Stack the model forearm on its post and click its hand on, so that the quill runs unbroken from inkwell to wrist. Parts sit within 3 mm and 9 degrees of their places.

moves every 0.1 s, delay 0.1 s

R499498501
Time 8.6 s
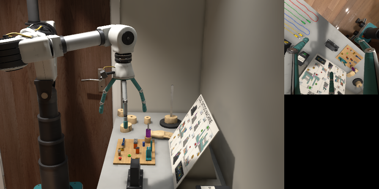C518 R484610519500600500488500599175t500404700i583548700m417548700e395547496

B500498505
B500493518
B500486534
R500501499 B501480549
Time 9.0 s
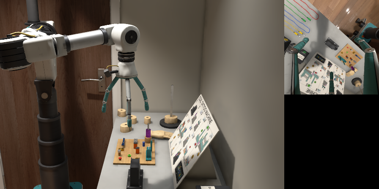C518 R488610522500600500484500599175t500404700i583548700m417548700e399547495

B501476559
B502474564
B502474565
B501477560
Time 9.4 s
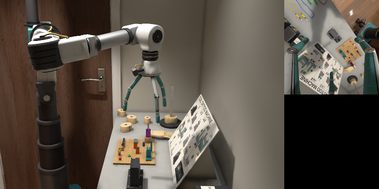C518 R511611533500600500466500594175t500404700i583548700m417548700e425547492

B501482549
B501487535
B501493519
hold
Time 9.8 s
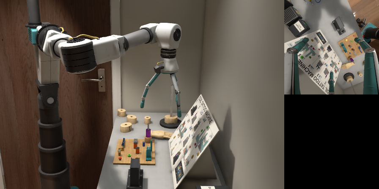C518 R526611545499600500454500589175t500404700i583548700m417548700e449547493

hold
hold
hold
hold
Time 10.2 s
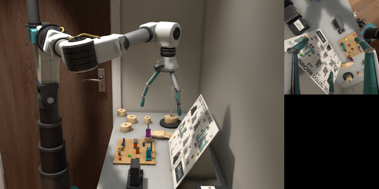C518 R525610546500600500454500589175t500404700i583548700m417548700e451547493

hold
hold
hold
hold
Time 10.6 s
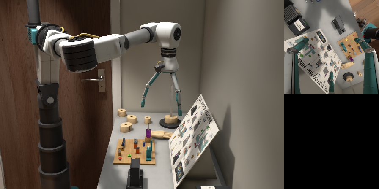C518 R526610546500600500454500589175t500404700i583548700m417548700e451547493

hold
R498499503500499500500
R498502512501495501500
R497506527502488502500
R495511548504479503500
R491514568505469503500
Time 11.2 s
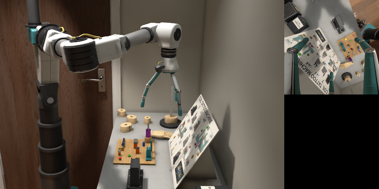C518 R525611549499600501450499586175t500404700i583548700m417548700e453548494

R485515584506460504500
R478513595506453504500
R470510600505448504500
R463506599504445503500e553507546
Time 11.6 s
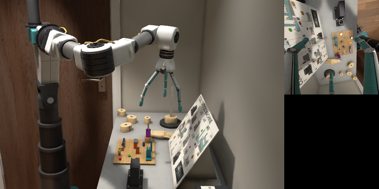C518 R521616573493600505420492559175t500404700i583548700m417548700e466554502

R458503593503444502500
R456500582502445502500
R455499570500448501500e540475547
R460498553499456501500
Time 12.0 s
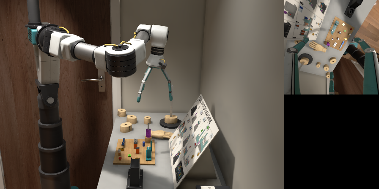C518 R509618603488599502401488502175t500404700i583548700m417548700e483557518

R467497537498465500500
R474498524498474501500
R485499513499485501500
R492499506
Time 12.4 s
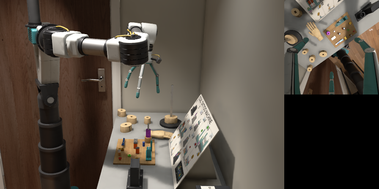C518 R498618618487599494409486460175t500404700i583548700m417548700e493551532

R496499502
hold
hold
hold
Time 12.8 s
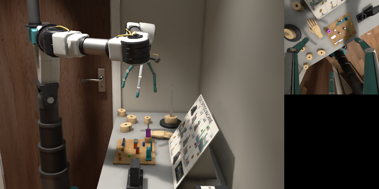C518 R496618619487599493412485455175t500404700i583548700m417548700e494551533

hold
hold
R498498501
R497498501
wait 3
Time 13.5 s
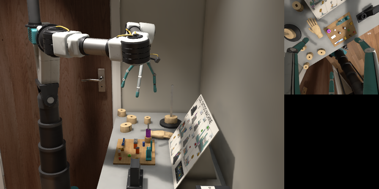C518 R496618619487599494412485455175t500404700i583548700m417548700e494551533

hold
R497502504t500505500i496498500m504498500
R496507508500499499500t500510500i491495500m509495500
R493516515499499500500t500512500i490494500m510494500
R491524521499500501500t500511500i491495500m509495500
R489531526499500503500t500511500i491495500m509495500
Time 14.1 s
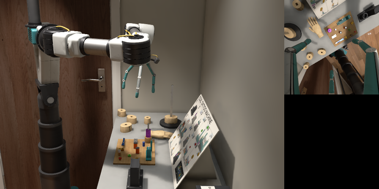C518 R495620621487599493412486454158t500414700i574543700m426543700e495552535

R489534529499500503500t500511500i491495500m509495500
R488535530498500504500t500511500i491495500m509495500
R488536530498500504500t500511500i491494500m509494500
R487536530498500504500t500511500i490494500m510494500
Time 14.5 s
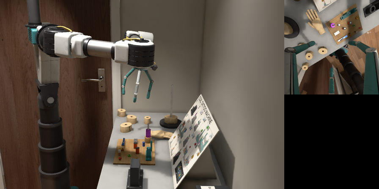C518 R492631629484598491413482454130t500430700i562536700m438536700e499557545

R487536530498500504500t500511500i490494500m510494500e508519531
R488536530498500503500t500511500i490495500m510495500e507518532
R488536530498500503500t500511500i490495500m510495500e506517532
R488538528499500503500t500501500i499499500m501499500
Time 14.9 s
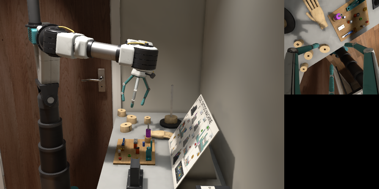C518 R488643639479597489414476455100t500445700i549528700m451528700e502563556

R489539526499500503500t500508499i489494499m511494499
R490541521t500503500i498499500m502499500
R492541518t500501500i499499500m501499500
R493539512t500499500i501500500m499500500
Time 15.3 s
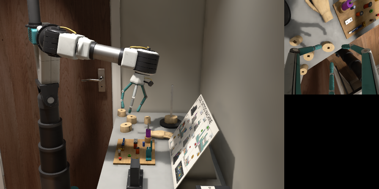C518 R485656647475596487415472455080t500454699i540523699m460523699e503570567

R496534508t500501500i499499500m501499500
R497526504
R498518502
hold
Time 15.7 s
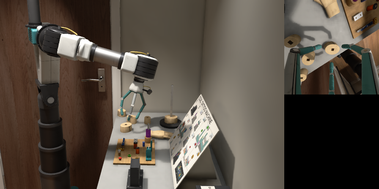C518 R483668650475596487415472455082t500453700i541523700m459523700e502577571

hold
hold
hold
R499511500
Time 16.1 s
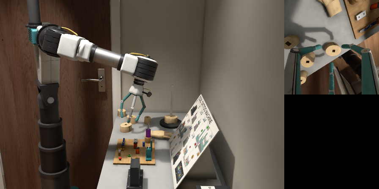C518 R483670651475596487415472455081t500453700i541523700m459523700e502578571

R499523500500501500500
R499529500
R499527501
R499518501
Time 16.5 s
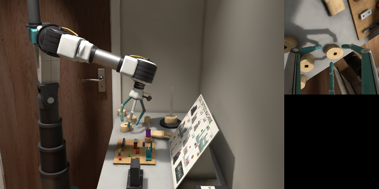C518 R483677651475596487415472456081t500453700i541523700m459523700e501581572

hold
hold
hold
hold
Ri490494500m510494500
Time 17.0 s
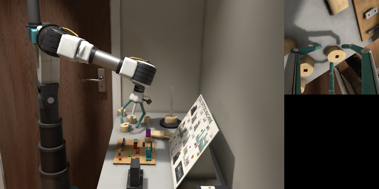C518 R483681651475596487415472456081t500453700i541523700m459523700e500584572

Ri491495502m509495502
Ri492496502m508496502
Ri492496502m508496502
Ri491496501m509495501
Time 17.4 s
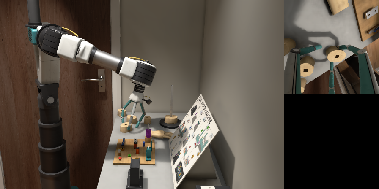C518 R483681651475596487415472456070t500453700i533519702m466519702e500584572

Ri489496500m511495500
hold
R499500500
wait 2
R499491500e502493499
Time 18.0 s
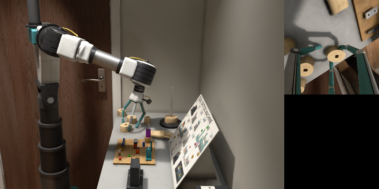C518 R483681651475596487415472456068t500453700i532517703m467518703e500584572

R501480501499501499500
R506462504499505498500
R512448506497511497500
R516446508495522494500
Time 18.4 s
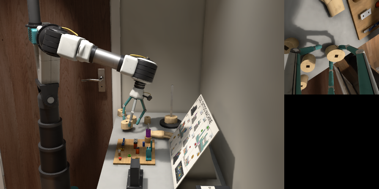C518 R484674651476596487413473459067t500453700i533516703m467516703e501580572

R518452508492533491500
R516461508491541490500e505479502
R514468508491545489500e504482503
R512473507492546488500e503485501
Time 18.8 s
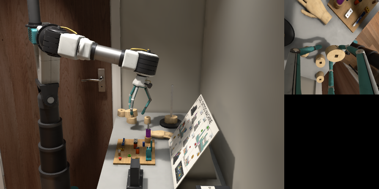C518 R491659654480597488402480495067t500453700i533516703m467516703e503573572

R511475506492547488500e503485503
R511475506493547488500
R512475506494547488500
R512475506495547488500
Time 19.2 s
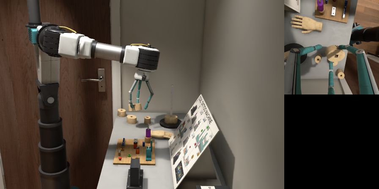C518 R495651656487598488411494546067t500453700i533516703m467516703e504568573

R512475506496548488500
R511476506496548488500
R511476506497548488500
R511476506498548488500
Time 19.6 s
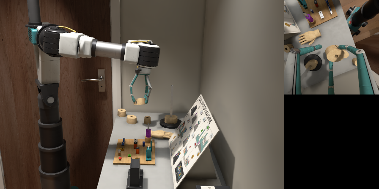C518 R500643657494599488447507585067t500453700i533516703m467516703e505564575

R511476506499548488500e501488502
R511476506500548488500e501488502
R511475506501547488500e501488503
R511476506502547488500e501489503
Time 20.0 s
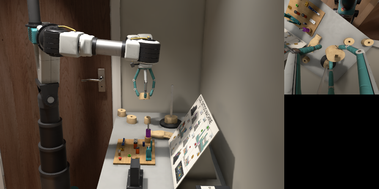C518 R505636659501599488500512599067t500453700i533516703m467516703e505561576

R511476506503548488500e501488503
R512476506504548488500
R512476506504548488500
R513477507505548488500
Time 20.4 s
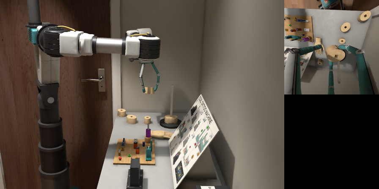C518 R509629661508599489552505585067t500453700i533516703m467516703e505557577

R514478508506547488500
R516480508507547488500
R517482508508547488500
R518484508509547488500e500495505
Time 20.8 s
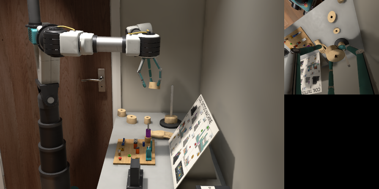C518 R515622664516598489588491547067t500453700i533516703m467516703e505554580

R520485510510547488500
R525486512511546489500
R530488514511544489500
R537491516509536491500
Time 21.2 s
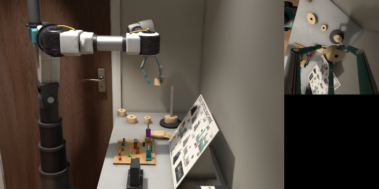C518 R523617667522597490597477495067t500453700i533516703m467516703e505553582

R540495517507526493500
R535497515
R526499511e499499511
R515499506e500497508
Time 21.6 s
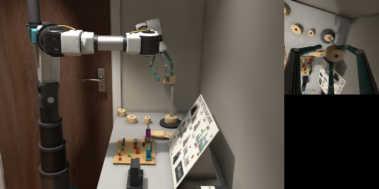C518 R536616672526596490590472467067t500453700i533516703m467516703e505554588

hold
hold
hold
hold
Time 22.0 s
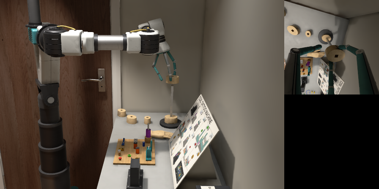C518 R539616673526596490590472466067t500453700i533516703m467516703e505553590

hold
R498503501500502499500
R499508502501504499500
R498512502
R499513502
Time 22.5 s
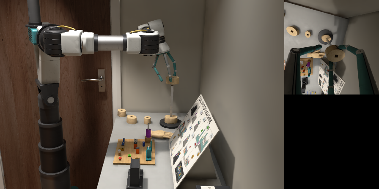C518 R539618673527596490589471464067t500453700i533516703m467516703e505554590

R498513501
R498515500
R498521500
R499531501
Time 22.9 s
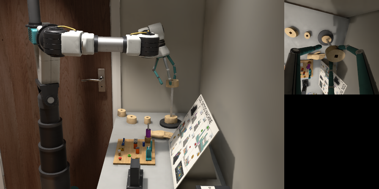C518 R539623673527596490588471463067t500453700i532516703m467516703e505556590

R499543501e498522500
R499553501e497526500
R498560501e496529501
R498563501e495532502
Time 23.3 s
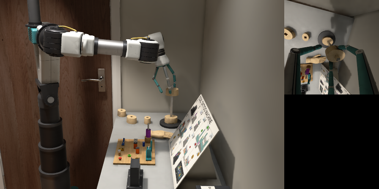C518 R539637673527596490588471463067t500453700i532516703m467516704e504563590

R498564501e494532503
R499562501e493532504
R498554500e494526505
R499542500
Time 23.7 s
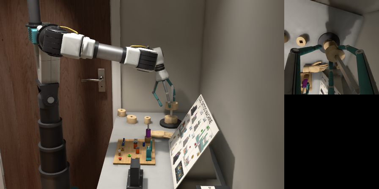C518 R539658673526596489588472463067t500453700i532516703m466516704e502573592

R499528500
R498517501
hold
R499503501
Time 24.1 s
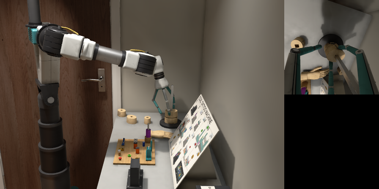C518 R539668673527596490588472463067t500453700i532516703m466516704e501578593

hold
hold
hold
Ri513507500m490506500
Ri514508500m486508500
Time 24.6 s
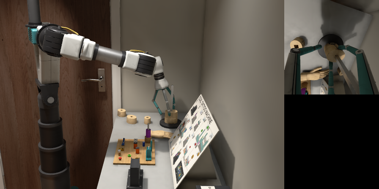C518 R539668673527596490588471463067t500453700i532516703m466516704e501579593

Ri515508500m485508500
Ri503503498m497503498
Ri498500498m503501498
Ri497500498m504500498
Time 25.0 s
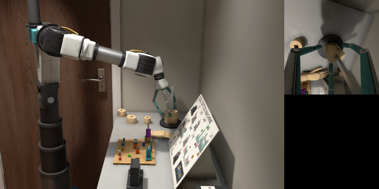C518 R539669673527596490588471463087t500453700i545524702m454524702e501579593

Ri497499498m504499498
Rm503499498
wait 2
R497490500i499500500m501500500
R493481500t500506499i493496499m507496499
R477472502t500501500i499500500m501500500
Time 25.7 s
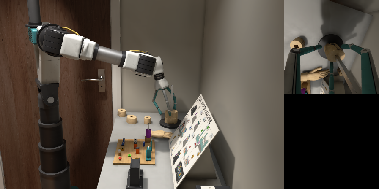C518 R539668673527596490588471463081t500453700i541523700m460523700e501579593

R457470506e503490496
R440478513499497502500e501494505
R431489521498492504500m499500500e498499514
R435499530497482508500e496502523
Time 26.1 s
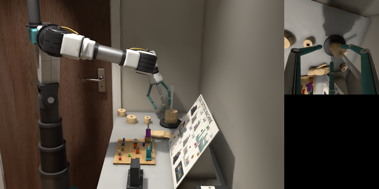C518 R528660675527596490589472463078t500455700i539523700m461523700e502576592

R443504536497474512500e495501527
R448507532498468514500
R448509521499465515500
R449509499500464515500
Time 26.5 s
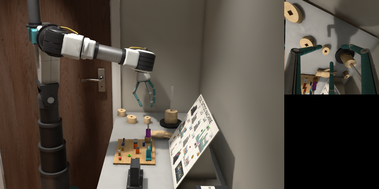C518 R508661685518598493597481487078t500455700i539523700m461522700e500576600

R452511480501465514500
R459516469502470511500
R466522469502477509500
R477523478501486506500
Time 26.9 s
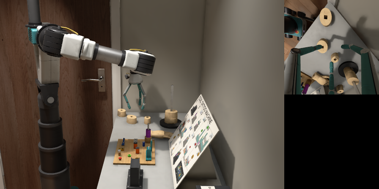C518 R492665682505600498597496526078t500455700i539523700m461522700e501579594

R487521489e498509489
R494514497e499504496
R497507499500499500500
hold
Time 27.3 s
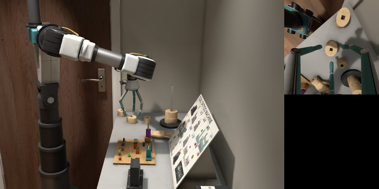C518 R486672677500600499593500537078t500455700i539523700m461522700e500582589

hold
hold
R499508500t500505500i495497500m505498500
R499517500
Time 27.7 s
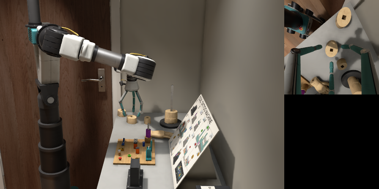C518 R486673677500600500593500538078t500455700i539523700m461522700e500582588

R499522500t500505500i495497500m504498500
R500520501t500505500i495497500m504497500
R499514501t500505500i495497500m504497500
Rt500505500i495497500m504497500
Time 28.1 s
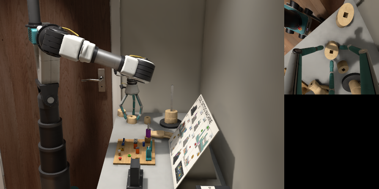C518 R486678677500600499593500538065t500461700i533519700m466520700e499585589

Rt500505500i495497500m505497500
Rt500505500i495497500m505497500
Rt500503499i495497498m505498499
Rt500511497i485491495m514492496
R499499500t500519495i475486492m524486493
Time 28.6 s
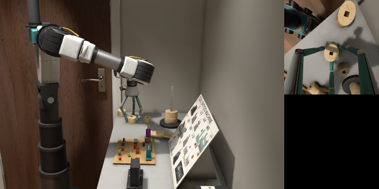C518 R486680677500600499593500538054t500467699i529516700m470517700e499586589

Rt500522494i472484491m527485491
R499494500i473484491
R500485500t500520495
R504470500i473483491m526484491
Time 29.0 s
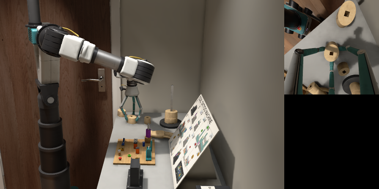C518 R486680677500600499593500538052t500469698i527517699m472517699e499586589

R511452499e509473492
R521438498e511465491
R531430498e512458489
R538428497500496500500
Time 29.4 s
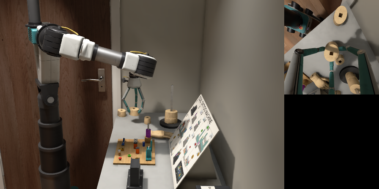C518 R491665676500600500593500538052t500469699i527517699m472516699e501579587

R541428497500488500500
R542429496500479500500
R541431496499472500500i474482491
R542433496499468500500
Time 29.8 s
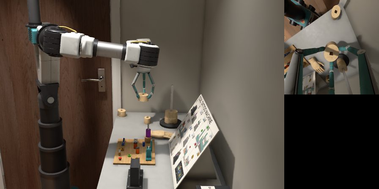C518 R505642675500600500586500551052t500469699i527517699m472516699e504566584

R545436496499466500500
R551444495500465500500e501469500
R558454495500465500500
R562467494500469500500
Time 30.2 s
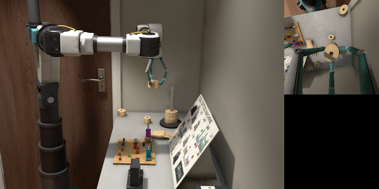C518 R520622674500600500561500579052t500468699i528516699m472516699e505555583

R560482494500477500500
R551491495500485500500
R537497496
R523498498
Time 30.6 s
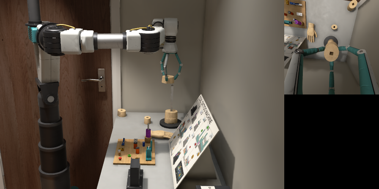C518 R539617672499600500540500592052t500468699i528516699m472516699e505550586

hold
hold
hold
hold
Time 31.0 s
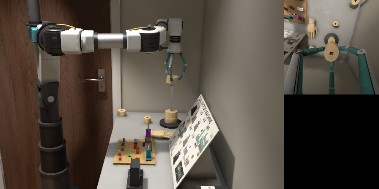C518 R544617671499600500538500592052t500468699i528516699m472516699e505550588

R498499500500500499500
hold
hold
R499504500500501499500
R499509500501502499500
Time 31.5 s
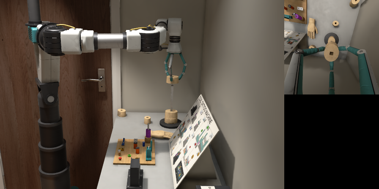C518 R544617671500600500538500592052t500468699i528516699m472516699e505550588

R499512500501502499500
R498513500
R498512500
R498514500
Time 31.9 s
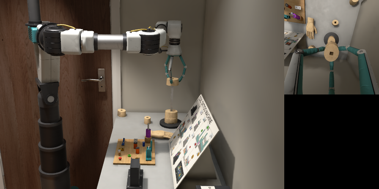C518 R544620671501600501540499592052t500468699i528516699m472516699e505552587

R499522500
R499532500
R499545500
R499556500e498525503
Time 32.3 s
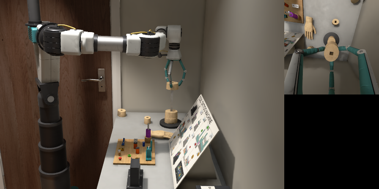C518 R544627671501600501540499592052t500468699i528516699m472516699e505556587

R499564500
R499565500
R499557500
R499545500
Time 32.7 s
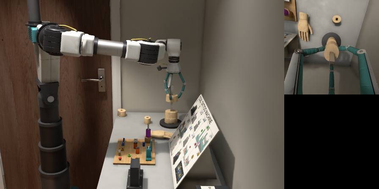C518 R544647671501600501540499592052t500468699i528516699m472517699e504565588

R499530500
R499518500
R499509500
hold
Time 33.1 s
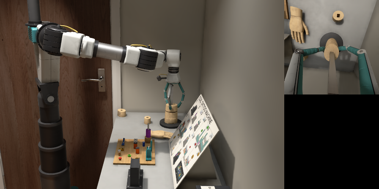C518 R544659671501600501540499592052t500468699i528516699m472516699e503571589

hold
R499500500t500515497i480487494m519489495
R499499500t500505499i493495499m507496499
Rt500499500i501500500m499500500
R499497500t500499500i501501500m499501500
R498489501t500499500i501501500m498501500
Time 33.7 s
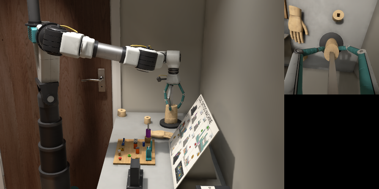C518 R544660671501600501540499592054t500467699i529516700m472517699e503572589

R494480503500499500500t500498500i501501500m498501500
R482472514500493500500t500494500i505503500m495502500
R466471525499485500500t500492501i506504500m494503500e502484512
R451479535499475500500t500495501m495503500
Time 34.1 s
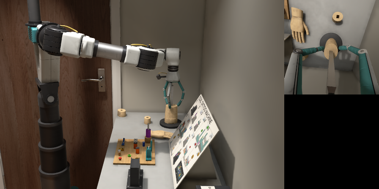C518 R543655672501600501538498592061t500463699i532518700m468519699e503570589

R441490539498469500500t500498500
R433503537498467501500
R429509534499469501500
R425515530499478501500
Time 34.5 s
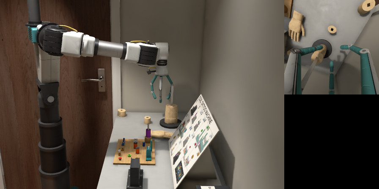C518 R526651684501600500509500600072t500458699i536521700m464521699e503567595

R422518527500488500500e493513520
R420520524
R420519524
R420520523
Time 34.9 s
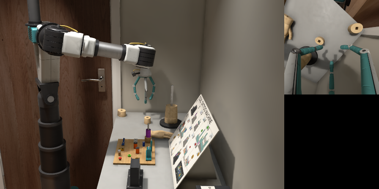C518 R502657693501600499490501599072t500458699i536521700m464521699e500572602

R423521523
R433526520
R447530515
R466528510
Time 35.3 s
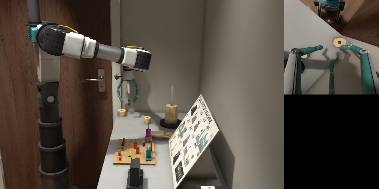C518 R477664700501600499489501599072t500458699i536521700m464521699e496578612

R482523505
R492514502
hold
hold
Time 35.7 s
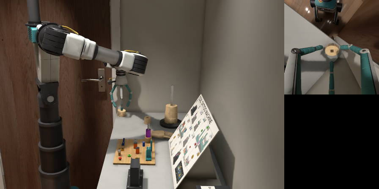C518 R469672702501600499489501599072t500458699i536521700m464521699e492584616

R499500500
hold
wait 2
R499508500t500502500i498498500m502499500
R498516500t500505500i496497500m504497500e497505501
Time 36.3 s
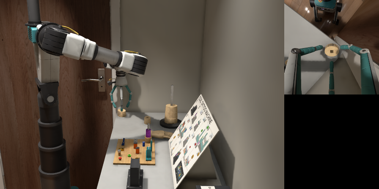C518 R469673702500600500489500599072t500458699i536521700m464521699e492584615

R498521500i496497500
R498519501t500504500i495498500m504498500
R499512501t500504500i495498500m504498500
R499506500t500504500i495498500m504498500
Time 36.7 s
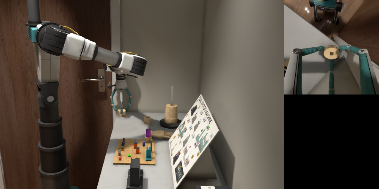C518 R468679702500600499489501599061t500463699i532518700m468519699e491587616

Rt500504500i496497500m504498500
Rt500504500i496497500m504498500
Rt500504500i495497500m504498500
Rt500500501i498499499m501499500
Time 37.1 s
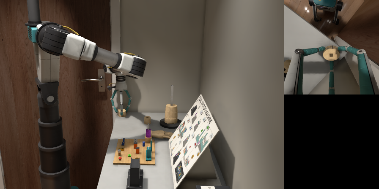C518 R468680702500600500489500599050t500469699i526515700m472516700e490587616

Rt500507498i489494496m511494497
Rt500516496i480488494m521488494
R499495501t500521494i474485491m527485491
R499486500
R503472495m526484491
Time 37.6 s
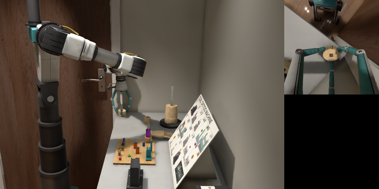C518 R468680702500600500489500599047t500470699i525514699m473516699e490587616

R508455486500501500500i475488492
R516445475500508500500i474490492
R521443466500518501500e523472461
R525447461500528500500
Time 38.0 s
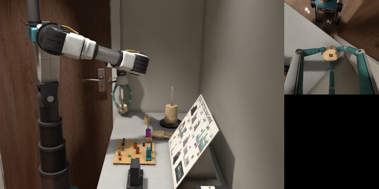C518 R471669699500600500492500600045t500472698i524512699m473517699e495582611

R525453462500537500500i474491492m525482491
R526457467499542500500
R527458473499545500500
R529458478499545500500
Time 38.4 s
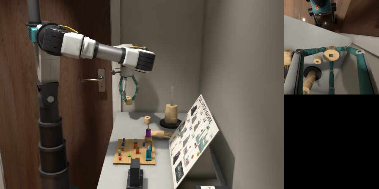C518 R480653687500600501528499596045t500472698i523513699m472516699e501575597

R532458483499546500500i475491492m527484491e507481478
R534458489500546500500e506479483
R536459494500546500500
R537460499500546500500
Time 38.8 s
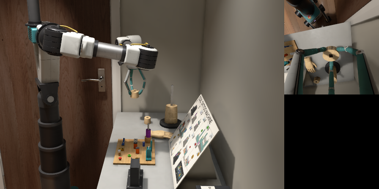C518 R490639680500600500572500570045t500472698i523513699m472516699e503569590

R539460504499546500500
R540462505499546499500
R542464505500546499500
R544468502500546499500t500517496i476492493
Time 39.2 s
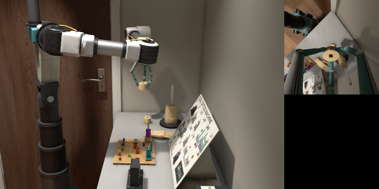C518 R503627681500600500597501525045t500472698i523513699m472516699e504563590

R547473498500546499500e501485502
R552479493500544499500e501487500
R558485487500541499500e501489497
R559491482500533499500e501492495
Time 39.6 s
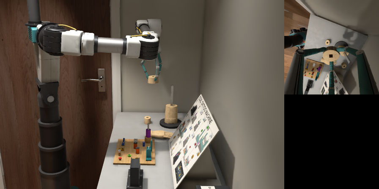C518 R519618680500600499596500474045t500472698i522514699m471516699e504558591

R557496479500522499500
R547499481500512499500
R534500486
R521500491
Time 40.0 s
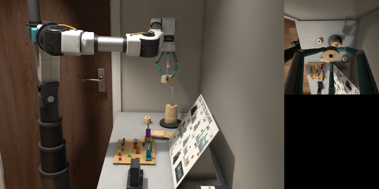C518 R538616674500600499584500446045t500472698i522514699m471516699e505556590

hold
hold
Rt499516496m529483491
hold
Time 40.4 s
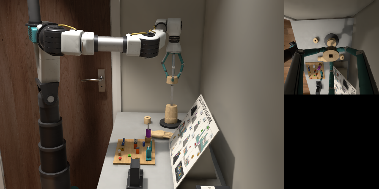C518 R543617672500600499583500445045t500472698i522514699m471516699e505556589

hold
R500499501500501501500
R501500502500503502500
R501503503
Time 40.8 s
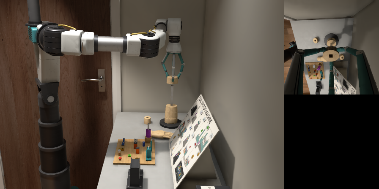C518 R544617672500600499583500444046t500472698i522514699m471516699e505556590

R500505502t499516496i478492493m529484490
R499508501
R498510501
R498512500
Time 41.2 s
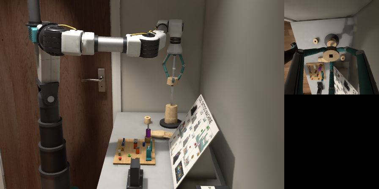C518 R544619673498600499582501443046t500472698i522514699m471517699e505557591

R498515500
R498524500t499515496i478492494
R498535500t499515496i479492494
R499550501t499515496e497522500
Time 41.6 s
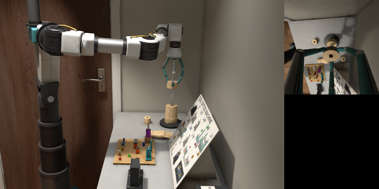C518 R544625673498600499582501443046t500472698i522514699m472517699e504560591

R499560501t499515496m529483490
R499558501t499515496
R498549500501500500500t499515496m530484490
R498533500t499515496
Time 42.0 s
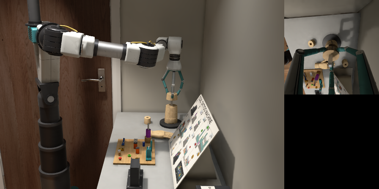C518 R544644673498600499582501443046t500472698i522514699m471516699e503568591

R498519500t499515496i479493494
R499509501t499515497
R499503501t499515497i478493494
Rt499515497
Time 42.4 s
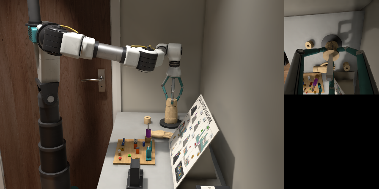C518 R544651673498600500582502443046t500472698i522515699m472517699e502572591

Rt499515496
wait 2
Rt499508498i489496497m515491496
R499498500t500500501i500499500m500500501
R499497500t500499500i501500500m499500500
R499496500t500499500i501501500m499501500
R498489500t500498499i501501500m499501499
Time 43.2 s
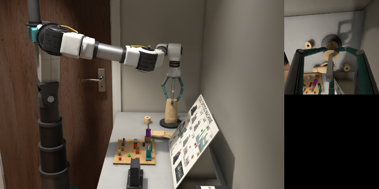C518 R544651673498600500582502443050t500471699i524515699m469518700e502572591

R499481496t500497500i502502500m499501500
R502473481500496500500t500492500i509505500m494503500
R505470464500490500500t500492501i509504500m496502500
R509480450500480500500i507502500m499501500e504486455
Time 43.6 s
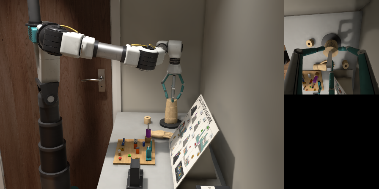C518 R545645670498600500583502445061t500464699i529519699m465520700e503570589

R513494443500471500500e501492452
R518511444500464499500e499499458
R522522449500460499500
R525531454500459499500
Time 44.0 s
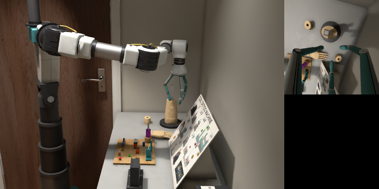C518 R550644652499600500596501474066t500461699i534519699m466520700e504567574

R528536459500459500500
R529541462500460499500
R530543466500461499500
R525545471500469499500
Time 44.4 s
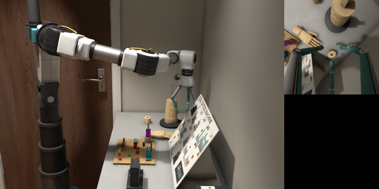C518 R559656639499600500598501519066t500461699i534519699m466520700e503571567

R519543478500479499500e497515507
R511536486500488499500
R505525493
R501514498
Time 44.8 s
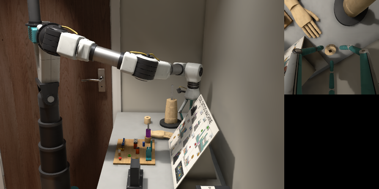C518 R566670631499600500591501541066t500461699i534519699m466520700e501576568

R499506500
hold
hold
hold
R498507499t500503500i498499500m502498500
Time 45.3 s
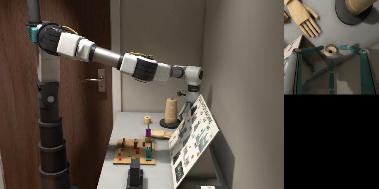C518 R566673631500600500590500543066t500461699i534519699m466520700e501577569

R498516499t500505500i496498500m504497500
R498521499499500500500t500505500m504497500
R498520499t500505500i496498500m505497500
R498513499t500505500i496498500m505497500
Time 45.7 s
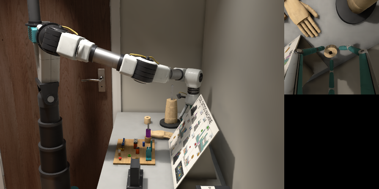C518 R566677631500600500591500542058t500466699i531518699m469518700e501579570

Rt500505500i496498500m505497500
R498501500t500505500i496497500m505497500
Rt500505500i496497500m505497500
Rt500499500i496498500m501500500
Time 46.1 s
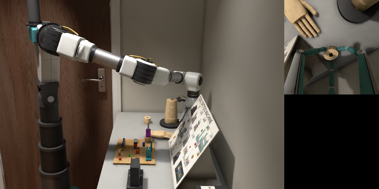C518 R566680630500600500591500543046t500472699i526515699m475514700e500581571

Rt500504499i495497499m506496498
Rt500513497i486492496m516490495
Rt500521494i477487492m525485491
R498494500t500522493i475485491m527484490
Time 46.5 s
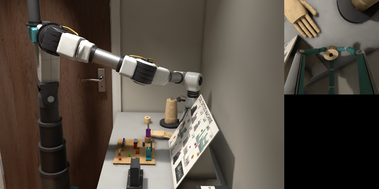C518 R566680630500600500591500543042t500474699i524514699m476514700e500581571

R498485501
R497469504t500519494m526482490
R495451508i475485491e506478493
R492435514e507472493
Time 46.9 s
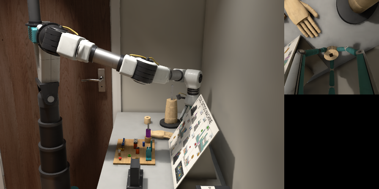C518 R566675631500600500590500543041t500475698i523514699m477515699e500580570

R488427520500502500500e508469497
R485426524500509500500e506471499
R485430525500521500500e506475505
R486436524500532500500e505478508
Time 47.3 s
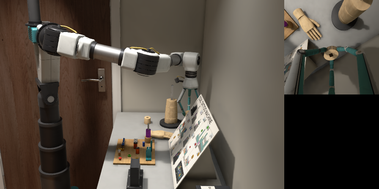C518 R563653637500600500593500538041t500475698i523514699m477514699e503570567

R487442522500540500500e504480509
R487446522500544500500e504480511
R486449521500546500500
R485451524500547500500
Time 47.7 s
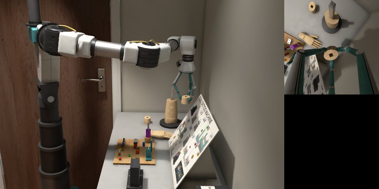C518 R559634644500600500600500495041t500475698i523514699m477514699e504563569

R483455529500547500500
R480462534500547500500
R478469540500546500500e502487529
R475479543500541500500i475486491m526481490
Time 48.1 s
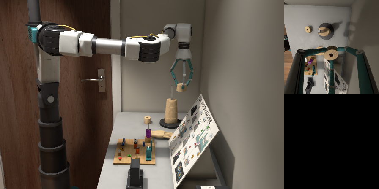C518 R554621654500600500584500445041t500475698i523514699m477514699e505558575

R474487545500532500500
R476494541500522500500
R481498532
R487499521
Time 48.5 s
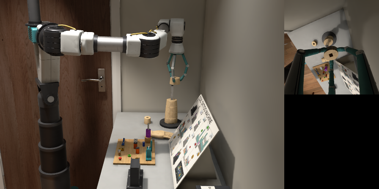C518 R546617668500600499560499420041t500474698i522514699m476514700e505556585

hold
hold
Ri477485491
hold
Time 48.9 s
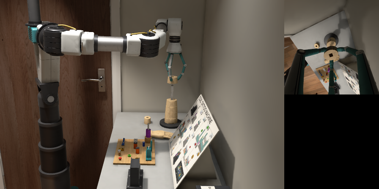C518 R544617671500600499558500418041t500474698i522514699m476514700e505556589

hold
R499499502500498500500
R499500502499496500500
R499503502
R499506501
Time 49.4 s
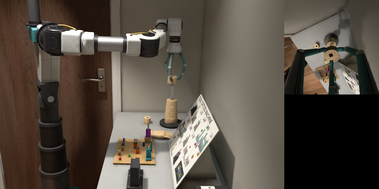C518 R544617672500600499559500420041t500474698i522514699m476513699e505556589

R498509501500499500500
R498511500
R498512500
R499515500
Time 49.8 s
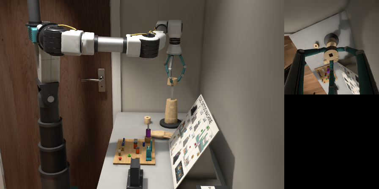C518 R544620672500600499561499421041t500474698i522514699m476513699e505557590

R499527500
R499540501e498518500
R499548501
R499547501
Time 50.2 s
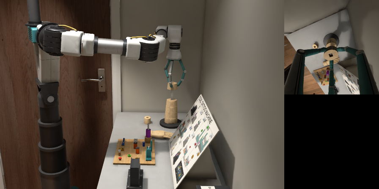C518 R544628672500600499561499421041t500474698i522514699m476513699e504561590

R498536501
R498523501
hold
Rt499519495i478484492m527483490
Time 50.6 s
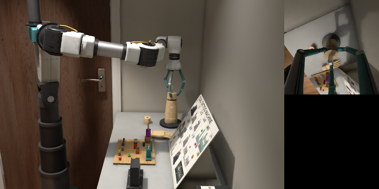C518 R544641672500600499561499421041t500474698i522514699m476513699e503567590

hold
hold
hold
Rt500510498i489492497m514491496
Rt500500499i499500500m500500501
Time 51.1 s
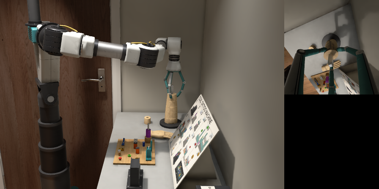C518 R544642672500600499561499421042t500474699i523514699m475514700e503568590

R498498501t500499500i501500500m499500500
R498496501t500499500i501500500m499500500
R498488501t500498500i502500499m499500499
R495480503t500497500i502501500m499501500
R481472514t500492500i507504500m494504499
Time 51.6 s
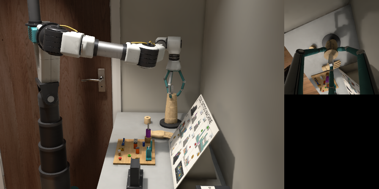C518 R544640672500600499561499421047t500471699i525515699m473515700e503568590

R464472525t500493501e500490510
R449489529t500495501i505502501m496502500e499498511
R440512526e498508508
R441538512500497500500i501500500e497522497
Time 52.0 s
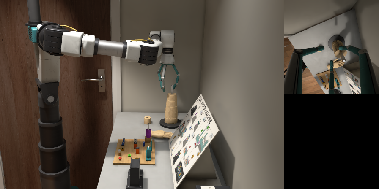C518 R533634679500600499561499421061t500463700i532518699m467519700e504565592

R447554498500493500500m501500500
R454564486500488500500
R460567480501483501500
R467564482501482501500
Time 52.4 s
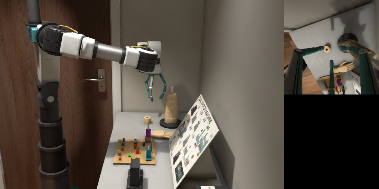C518 R517652679501600499568499426061t500463700i532518699m468519700e502573590

R476557486501484500500
R485544492e494519493
R491531496500494500500
R496516499
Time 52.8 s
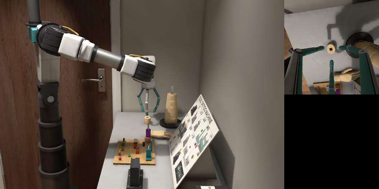C518 R509670674500600500579500438061t500463700i532518699m468519700e500583584

hold
R499502500
hold
hold
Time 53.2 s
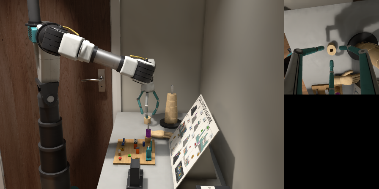C518 R509673674500600500580500440061t500463700i532518699m468519700e499584584

hold
R498507500t500505500i496498500m505497500
R498516500
R498521500t500505500i496498500m505497500
R499519501t500505500i496498500m505497500
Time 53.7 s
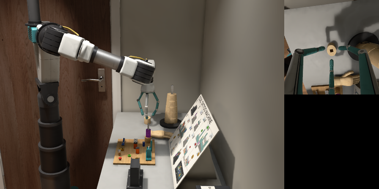C518 R509675674500600500580500439054t500467700i529517699m471517700e499586584

R498512501t500505500i496498500m505497500
R498506500t500505500i496498500m505497500
Rt500505500i496498500m505497500
Rt500505500i496498500m505497500
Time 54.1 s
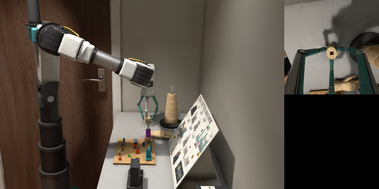C518 R509680674500600500580500439042t500473700i524514699m477513700e498588585

Rt500502499i499499499m502499499
Rt500509497i489493497m511493496
Rt500516495i479488493m521488492
Rt500521493i473484490m527484489
R499494501m526485490
R499486501
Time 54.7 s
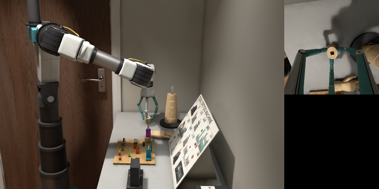C518 R509680674500600500580500439036t500477699i522514699m480512699e498588585

R499469501t500519494
R499449500e509476494
R499432501500499500500e512466493
R499422500500497500500
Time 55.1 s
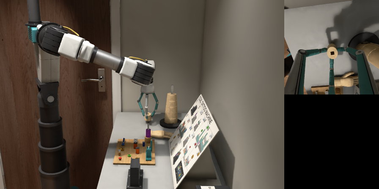C518 R509672674500600500580500439035t500477698i522514699m480512699e499585584

R501422500500489500500
R504427500499476500500
R508435499499464500500
R512442499499457500500
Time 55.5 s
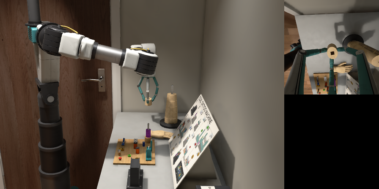C518 R509648674500600500586500448035t500477698i522514699m480512699e503573582

R516447499499453500500
R520450498499452500500e504469500
R524454498499452500500e503471501
R530458498499452501500e502473503
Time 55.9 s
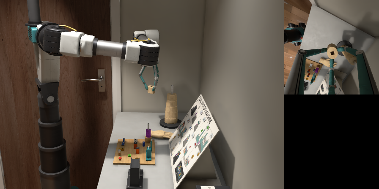C518 R515630673501600500600499496035t500477698i522514699m480512699e505563582

R535465497499452501500
R542473497500452500500
R546481496500456500500
R548489495500465500500t500518495i474483490m526486490
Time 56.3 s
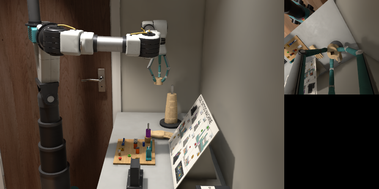C518 R526619673500600500588500548035t500477698i522514699m480512699e505555584

R544494496500476499500
R534498497500487499500
R522499498500494499500
hold
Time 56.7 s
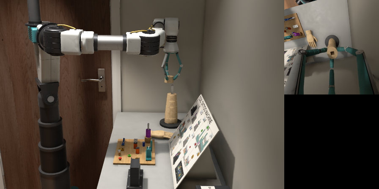C518 R541616671500600500568501573035t500477698i523513699m481512699e505553587

hold
hold
hold
hold
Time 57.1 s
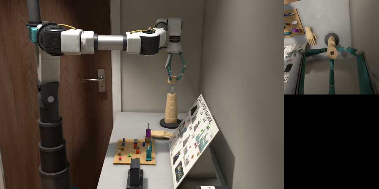C518 R544616671500600500567500574035t500477698i523513699m481512699e505553588

R499501499501500500500
R500503498503499500500
R500505498
R500507499
R499509500
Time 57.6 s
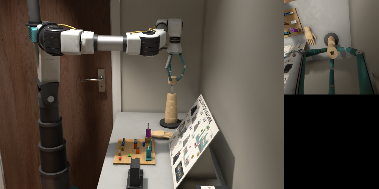C518 R544617670500600502566499575035t500477698i523513699m481512699e505554586

R498511501
R498512501
R498514500e500505500
R498518500e500506500
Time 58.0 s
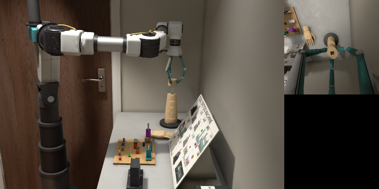C518 R544621670500600502566498575035t500477698i523513699m481512699e505556586

R499522501
R499524501
R499523501
R498519501
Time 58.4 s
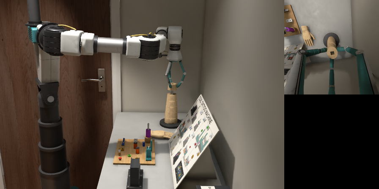C518 R544628670500600502566498575035t500477699i523513699m481512699e505558585

R498513501
R499507501
Ri473484489m524485490
hold
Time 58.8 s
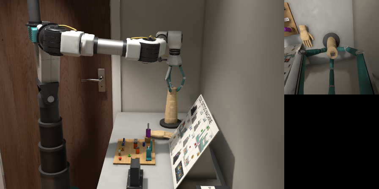C518 R544633670500600502566498575035t500477699i523513699m481512699e505561586

hold
Rt500510498i486492496m513493496
R498499500t500501500i500500501m500501500
Rt500499500i501501500m499501500
R498497500t500499500i501501500m499501500
R498490500t500498500i501501500m499501500
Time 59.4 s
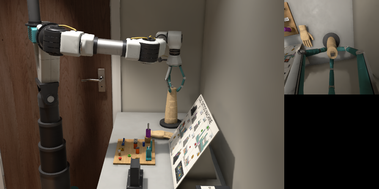C518 R544633670500600502566498575040t500475699i524514699m479513699e505561586

R496481496t500498500i502501500m498501500
R489472481t500492500i507504500m491505500
R481471463t500486500i512506500m487507500
R477486446t500483500i514508500m485508500e498496441
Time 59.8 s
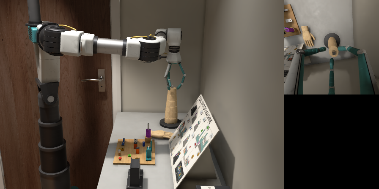C518 R543628668500600502566498575053t500468699i529517699m473516699e505560583

R476508437t500487500i510506500m489506500e493503432
R483532438i505503500m493504500
R492550444499501501500
R500561451498501501500
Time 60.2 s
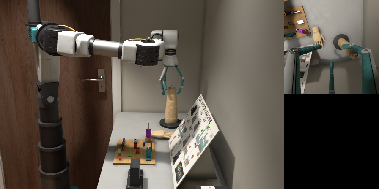C518 R537631648501600503566497575082t500453699i541524699m459524699e504560563

R505567456
R507569459
R507569461499500499500e489523479
R506564468499501499500
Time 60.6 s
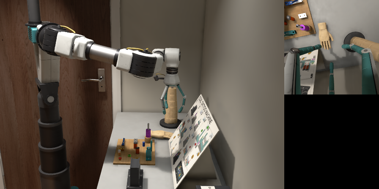C518 R539653633500600501567500574083t500452699i541524699m459524699e500568551

R504556476
R502543486
R500530493
R499516498
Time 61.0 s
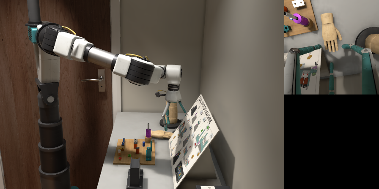C518 R540671626500600500568500574083t500452699i541524699m459524699e497575548

hold
hold
hold
hold
R498506500499500500500
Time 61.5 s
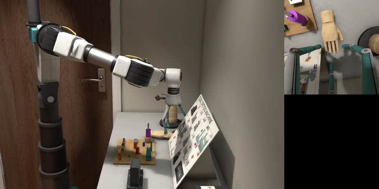C518 R540674625500600500568500574083t500452699i541524699m459524699e496576548

R498514500
R498519500
R498519500
R498516500
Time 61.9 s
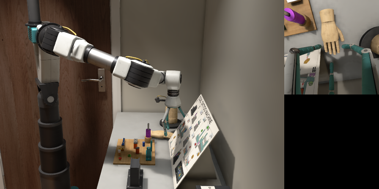C518 R540678625500600500567500574083t500452699i541524699m459524699e496578549

R498511500
R499506501
hold
hold
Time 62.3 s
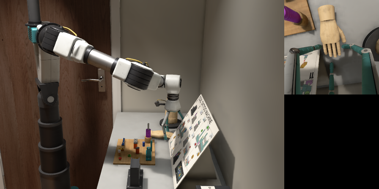C518 R540682625500600499568500574083t500452699i541524699m459524699e496580550

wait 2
Rt500503500i497498500
Rt500501501i499499501
Rt500501501i499499501
Rt500501501i499499501
hold
Rt500501501
Rt500501501i498499501
Rt500502501
Rt500503500i498499500
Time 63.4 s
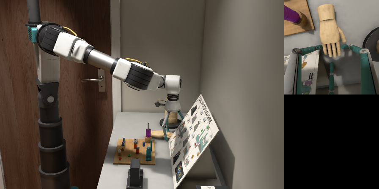C518 R540683625500600499568500574078t500456701i538522701m459524699e496581550

Rt500503500i497499500
Rt500503500i497499500
Rt500503500i498499500
Ri498498500
Rt500502500
R498495501
R498490501
R497483503
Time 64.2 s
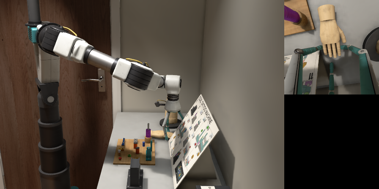C518 R540683625500600499568500574073t500460701i535521701m459524699e496581550

R497478505
R497475509e504489502
R497474511
R496475512
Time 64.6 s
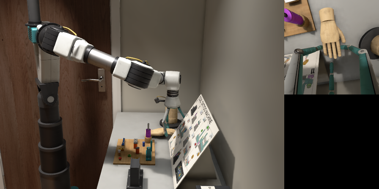C518 R540677626500600500568500574073t500460701i535521702m459524699e496578549

R494475514
R492476514
R491477514
R489479512
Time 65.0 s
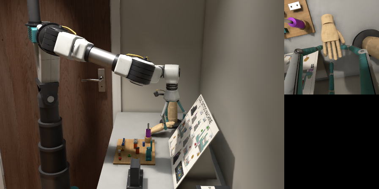C518 R538669630500600499568500574073t500460701i535520702m459524699e498575551

R486480510
R482481507
R477481505
R473482504
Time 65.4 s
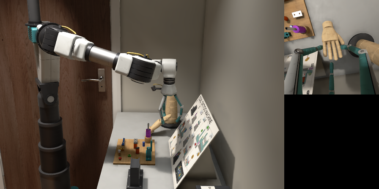C518 R535663634500600499567500574073t500460701i535520702m459524699e498573551

R472484503
R473488503
R475491502
R477493502e499496495
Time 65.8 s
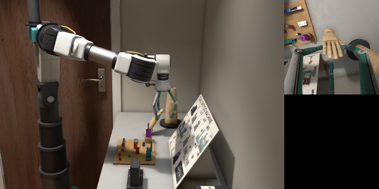C518 R526658635501600500567500574072t500461701i535520702m459524699e498572549

R479495502
R481496502t500501500
R484498502
R488499501
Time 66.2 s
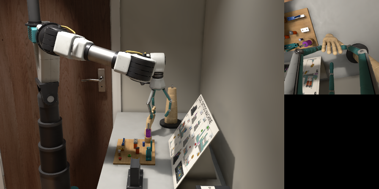C518 R520657635501600500568500574071t500461701i534519701m459524699e498571548

hold
hold
hold
hold
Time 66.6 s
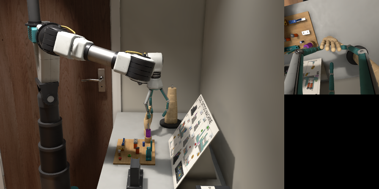C518 R517657636500600499568500574071t500462701i534519701m459524699e497572547

hold
Rt500499499i501501499
hold
Rt500499499
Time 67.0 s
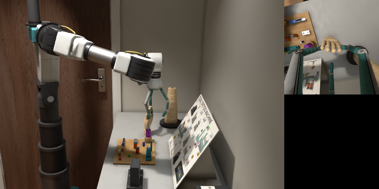C518 R517657636500600499568500574071t500461701i534519701m459524699e497572547

Rt500498500i502501500
Rt500497500i502501500
Ri502501500
Rt500498500i502501500
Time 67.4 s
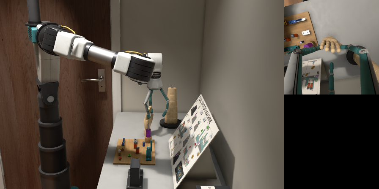C518 R517657636500600499568500574075t500458700i536521700m459524699e497572547

Rt500498500i502501500
Ri502501499
Rt500498499i502501499
Rt500498499i502502499
Rt500497500i503502500
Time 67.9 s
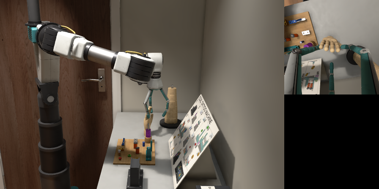C518 R517657636500600499568500574078t500456700i538522700m459524699e497572547

Rt500496500i503502500
hold
hold
R496498501m499500500
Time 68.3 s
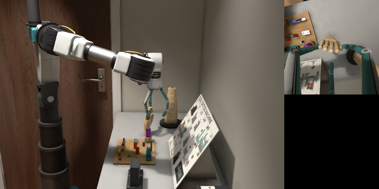C518 R517657636500600499568500574084t500451700i542524700m459524699e497572547

R493498502
R488498503
R483499503
R481499504
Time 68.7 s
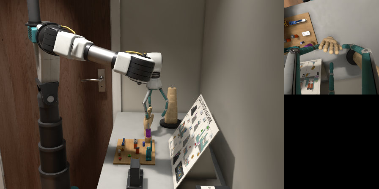C518 R516656636500600499568500574085t500451700i542524699m458524699e497572547

R483499503
R486499503
R490499502
hold
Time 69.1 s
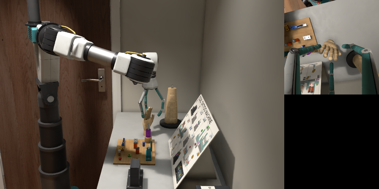C518 R510656637500600499568500574085t500451700i542524699m458524699e497572547

hold
hold
hold
R494506499501519500500t500505500i496497500m504498500
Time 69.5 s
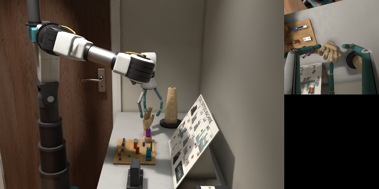C518 R509657637500600499568500574085t500451700i542524699m458524699e497573547

R490515498501536501500
R490529497501535501500t500505500i496497500m504498500e494516495
R493541498t500505500i496498500m504498500e494519499
R496548499500509500500t500505500i495498500m504498500e495519502
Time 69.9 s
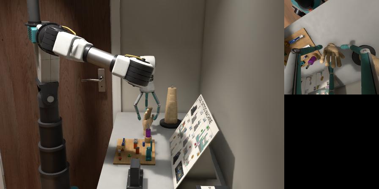C518 R507662636499600500587500550074t500457700i538521700m462522699e496576546

R498549501t500505500i495498500m504498500
R498542500t500505500i496498500m504498500
R499532500t500505500i496497500m504498500
R499519500t500505500i496497500m504497500
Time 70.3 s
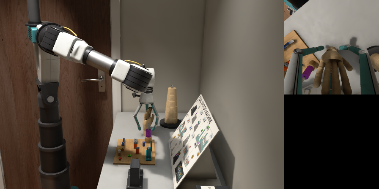C518 R507678636499600500589501546062t500464700i532519700m467519699e495582548

Rt500506500i496497500m504497500
Rt500506500i495498500m504498500
Rt500506500i495498500m504498500
Rt500506500i495497500m504498500
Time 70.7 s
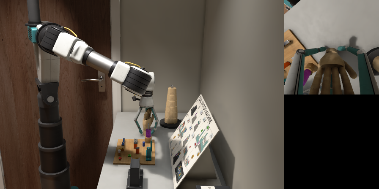C518 R507681636499600500589500546048t500471700i526515700m472516699e494584549

Rt500506500i496497500m504498500
Rt500506500i496497500m504498500
Rt500506500i495497500m504498500
Rt500500499i495497500m500499500
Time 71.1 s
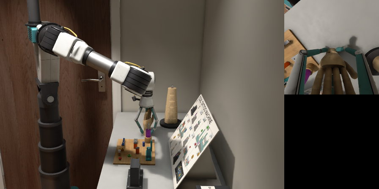C518 R507681636499600500589500546037t500478700i521512700m476514700e494584549

Rt500505498i494497498m506496498
Rt500513496i485492495m517490495
Rt500521493i477488490m527485490
Rt500520493i475487490m529484489
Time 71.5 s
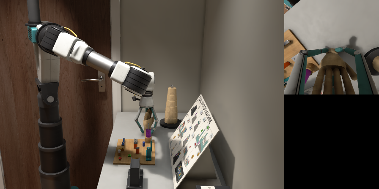C518 R507681636499600500589500546033t500481699i519510699m476514699e494584549

Ri476489491m529482489
R498494501m528482489
R499486501i475490491m527482490
R502470503
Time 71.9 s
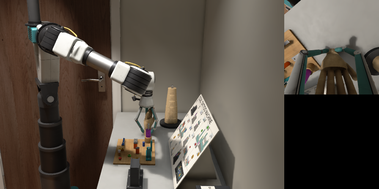C518 R507681636499600500589500546031t500483698i518509699m476515699e494584549

R506451507
R512435513500499500500
R518427519500498500500t500517495i475491491e514467512
R520428521499489500500
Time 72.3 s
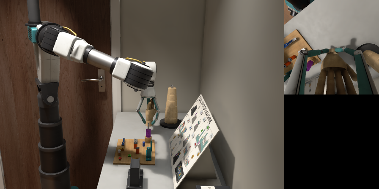C518 R509666639500600501589500546031t500483698i518510699m476514700e496580549

R520435521499476500500
R517445519500463500500
R515454516500456500500
R513459514500452500500t500516495i475491491m529484489
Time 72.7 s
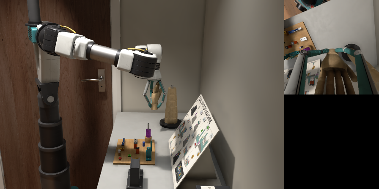C518 R516646645499600500573500569031t500483698i517511699m475514700e500569554

R512461513500451500500
R512463512500450499500
R512463513500450499500e505480512
R513465514500450499500e505480515
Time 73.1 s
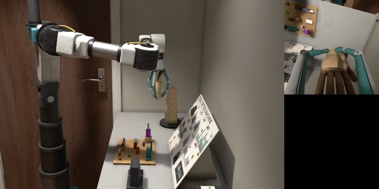C518 R521633649499600500526500597031t500484698i517511699m475514700e502563559

R515467517500450500500e505481518
R517470519500450500500
R520473521500450500500i475491491m530485489
R522477523500450499500t499515496
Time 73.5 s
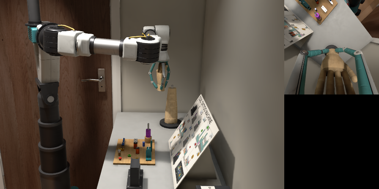C518 R526623655499600500471500596031t500484698i517511699m475514700e504557565

R525481525500451499500
R527487528500455499500
R530492531500463499500
R528496530500474499500e500495538
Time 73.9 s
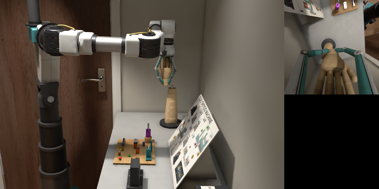C518 R535618663499600500426499567031t500484699i517511699m475515700e505554575

R523498524t499514495i475492491m530484488e499497531
R515499516e499498521
Re499500509
Rt499513495i475492491
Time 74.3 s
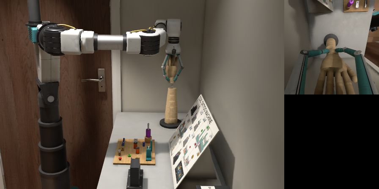C518 R542618670499600500416500554031t500484698i517511699m475515700e505553586

Rt499513496m531484488
hold
Rt499513496m531485488
R499498500501499500500t499513496i476493491
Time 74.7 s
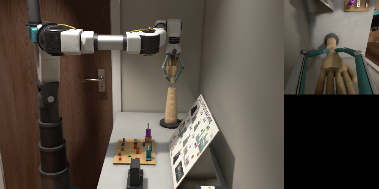C518 R543618671500600500416500554031t500484698i517511699m475515700e505553587

R502500497502494501500t499513496
R504501493503490502500t499513496
R504504493503491502500t499513496
R501506496t499513496
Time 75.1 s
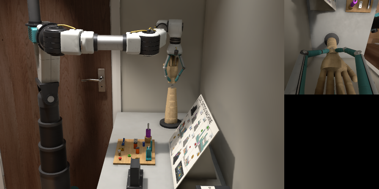C518 R544618670499600502412498548031t500484698i517511699m475515700e505553586

R499509499t499513496m531485488
R498510501t499512496
R498511501t499512497
R498511500t499512497i475494492
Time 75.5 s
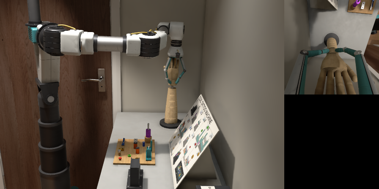C518 R544622669498600503411496545031t500484698i517511699m475515700e505555584

R498510500t499512497
R499507500t499513496
R499504500t499512496i475494491
Rt499512496m532485488
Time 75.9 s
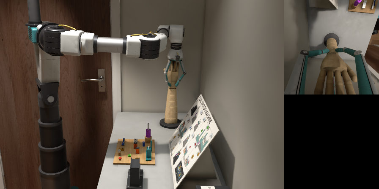C518 R544625669498600503411496545031t500484699i517512699m476515700e505557584

Rt499512496
Rt499512496
Rt499512496
Rt499511496
R498501501t499507498i480496494m526487491
R498504501t499505499i484497496m522489493
R498508500t499504499i487497496m518491494
R499512500t499503499i489498497m516492495
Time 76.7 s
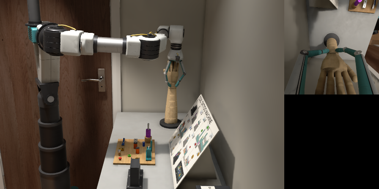C518 R544626669498600503411497545032t500484698i517512699m475515700e505557584

R499515500i491498498m514493496
R499517500t499502500i491499498m513493497
R498516500i491499498m512495497
R498515500t500502500i491499498m512495498
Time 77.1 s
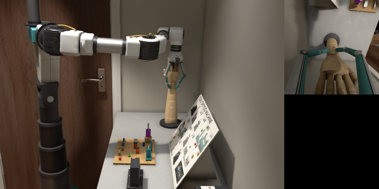C518 R545628669498600504411497545033t500483699i519512699m475514699e505559584

R498515499i491499498m511496498
R498516499t500504499i493496499m509495499
Ri493496498
hold
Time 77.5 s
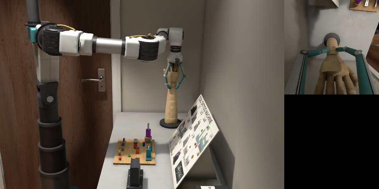C518 R545629670499600504411497545034t500482699i520511699m476514699e505559585

Rm508496498
hold
hold
R498507498t500503499i493498499m507496499e500499497
R498500498
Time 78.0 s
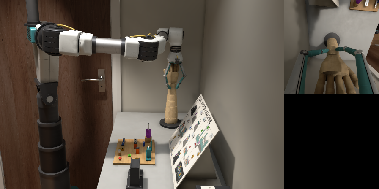C518 R545629670499600504411497545033t500482699i521510699m476513699e505560585

R499494498i494498499m507497499
R498489498
R498487499m507497498
R498486499i495498499
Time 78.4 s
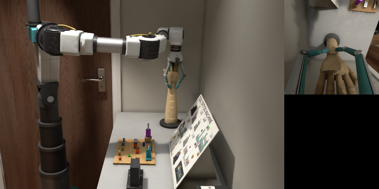C518 R545628669498600503411497545033t500482699i520510699m475514700e505558584

Rt500501500
Ri496499499
Ri496500499
hold
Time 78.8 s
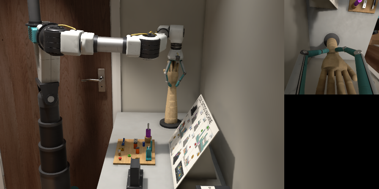C518 R545625669498600503411496545033t500483699i519510699m474514700e505557584

hold
Ri498500500m504498499
Rt500501500i500499500m500501500
Rt500499500i501500500m499501500
Rt500498500i501501500m499501500
Rt500497500i502502500m498501500
Rt500497500i503502500m498501500
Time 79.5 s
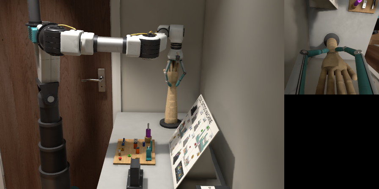C518 R545625669498600503411496545036t500481699i520510700m472515700e505556584

Rt500488500i507505500m494504500
Rt500483501i511507500m490507500
Rt500483500i512508500m489507499
Rm494504499
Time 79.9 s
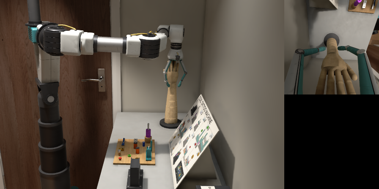C518 R544625669498600503411496545061t500465700i530517700m464520700e505556584

Rt500496500m500501500
Rm503499500
R498497501m504498500
R498494501
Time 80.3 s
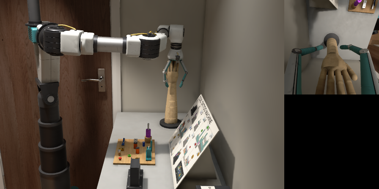C518 R544625669498600503411496545072t500459700i536520700m462522700e505557584

R498487500
R498479500
R498469500
R498460500
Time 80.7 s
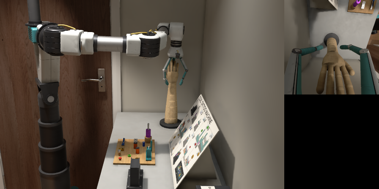C518 R544621669498600503411496545070t500459700i536520700m464521699e505555584

R498451501500500498500
R497444500501500495500
R495440500502500491500e500471493
R493439499502500489500e498470487
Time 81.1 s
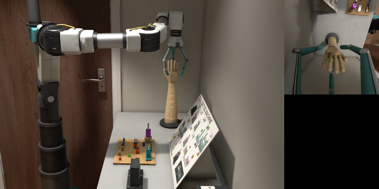C518 R544605669501600504411499545070t500459700i536520700m464521699e505549584

R486443495502500489500
R473452489502500490500
R461463483502500492500
R452475478
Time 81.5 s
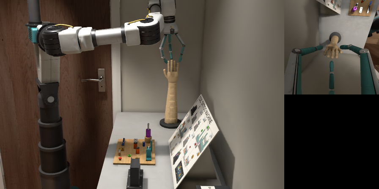C518 R540588667513599507411509546070t500459700i536520700m464521699e505540579

R450486477
R453492479
R461495483e497497479
R471496488e497495484
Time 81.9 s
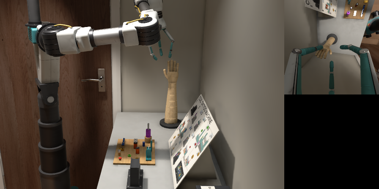C518 R526583660517598508412511546070t500459700i536520700m464521699e504538568

R481497493e498496490
Re499499494
hold
hold
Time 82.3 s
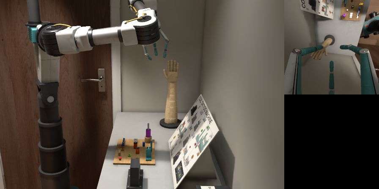C518 R520582657516598508412511546070t500459700i536520700m464521699e503537565

R498499500
hold
hold
hold
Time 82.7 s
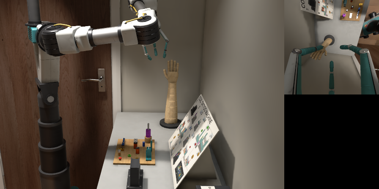C518 R520583657516598508412511546070t500459700i536520700m464521699e503537564

hold
hold
hold
hold
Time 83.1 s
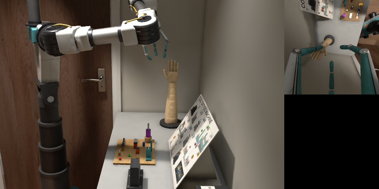C518 R520583657516598508412511546070t500459700i536520700m464521699e503537564

done
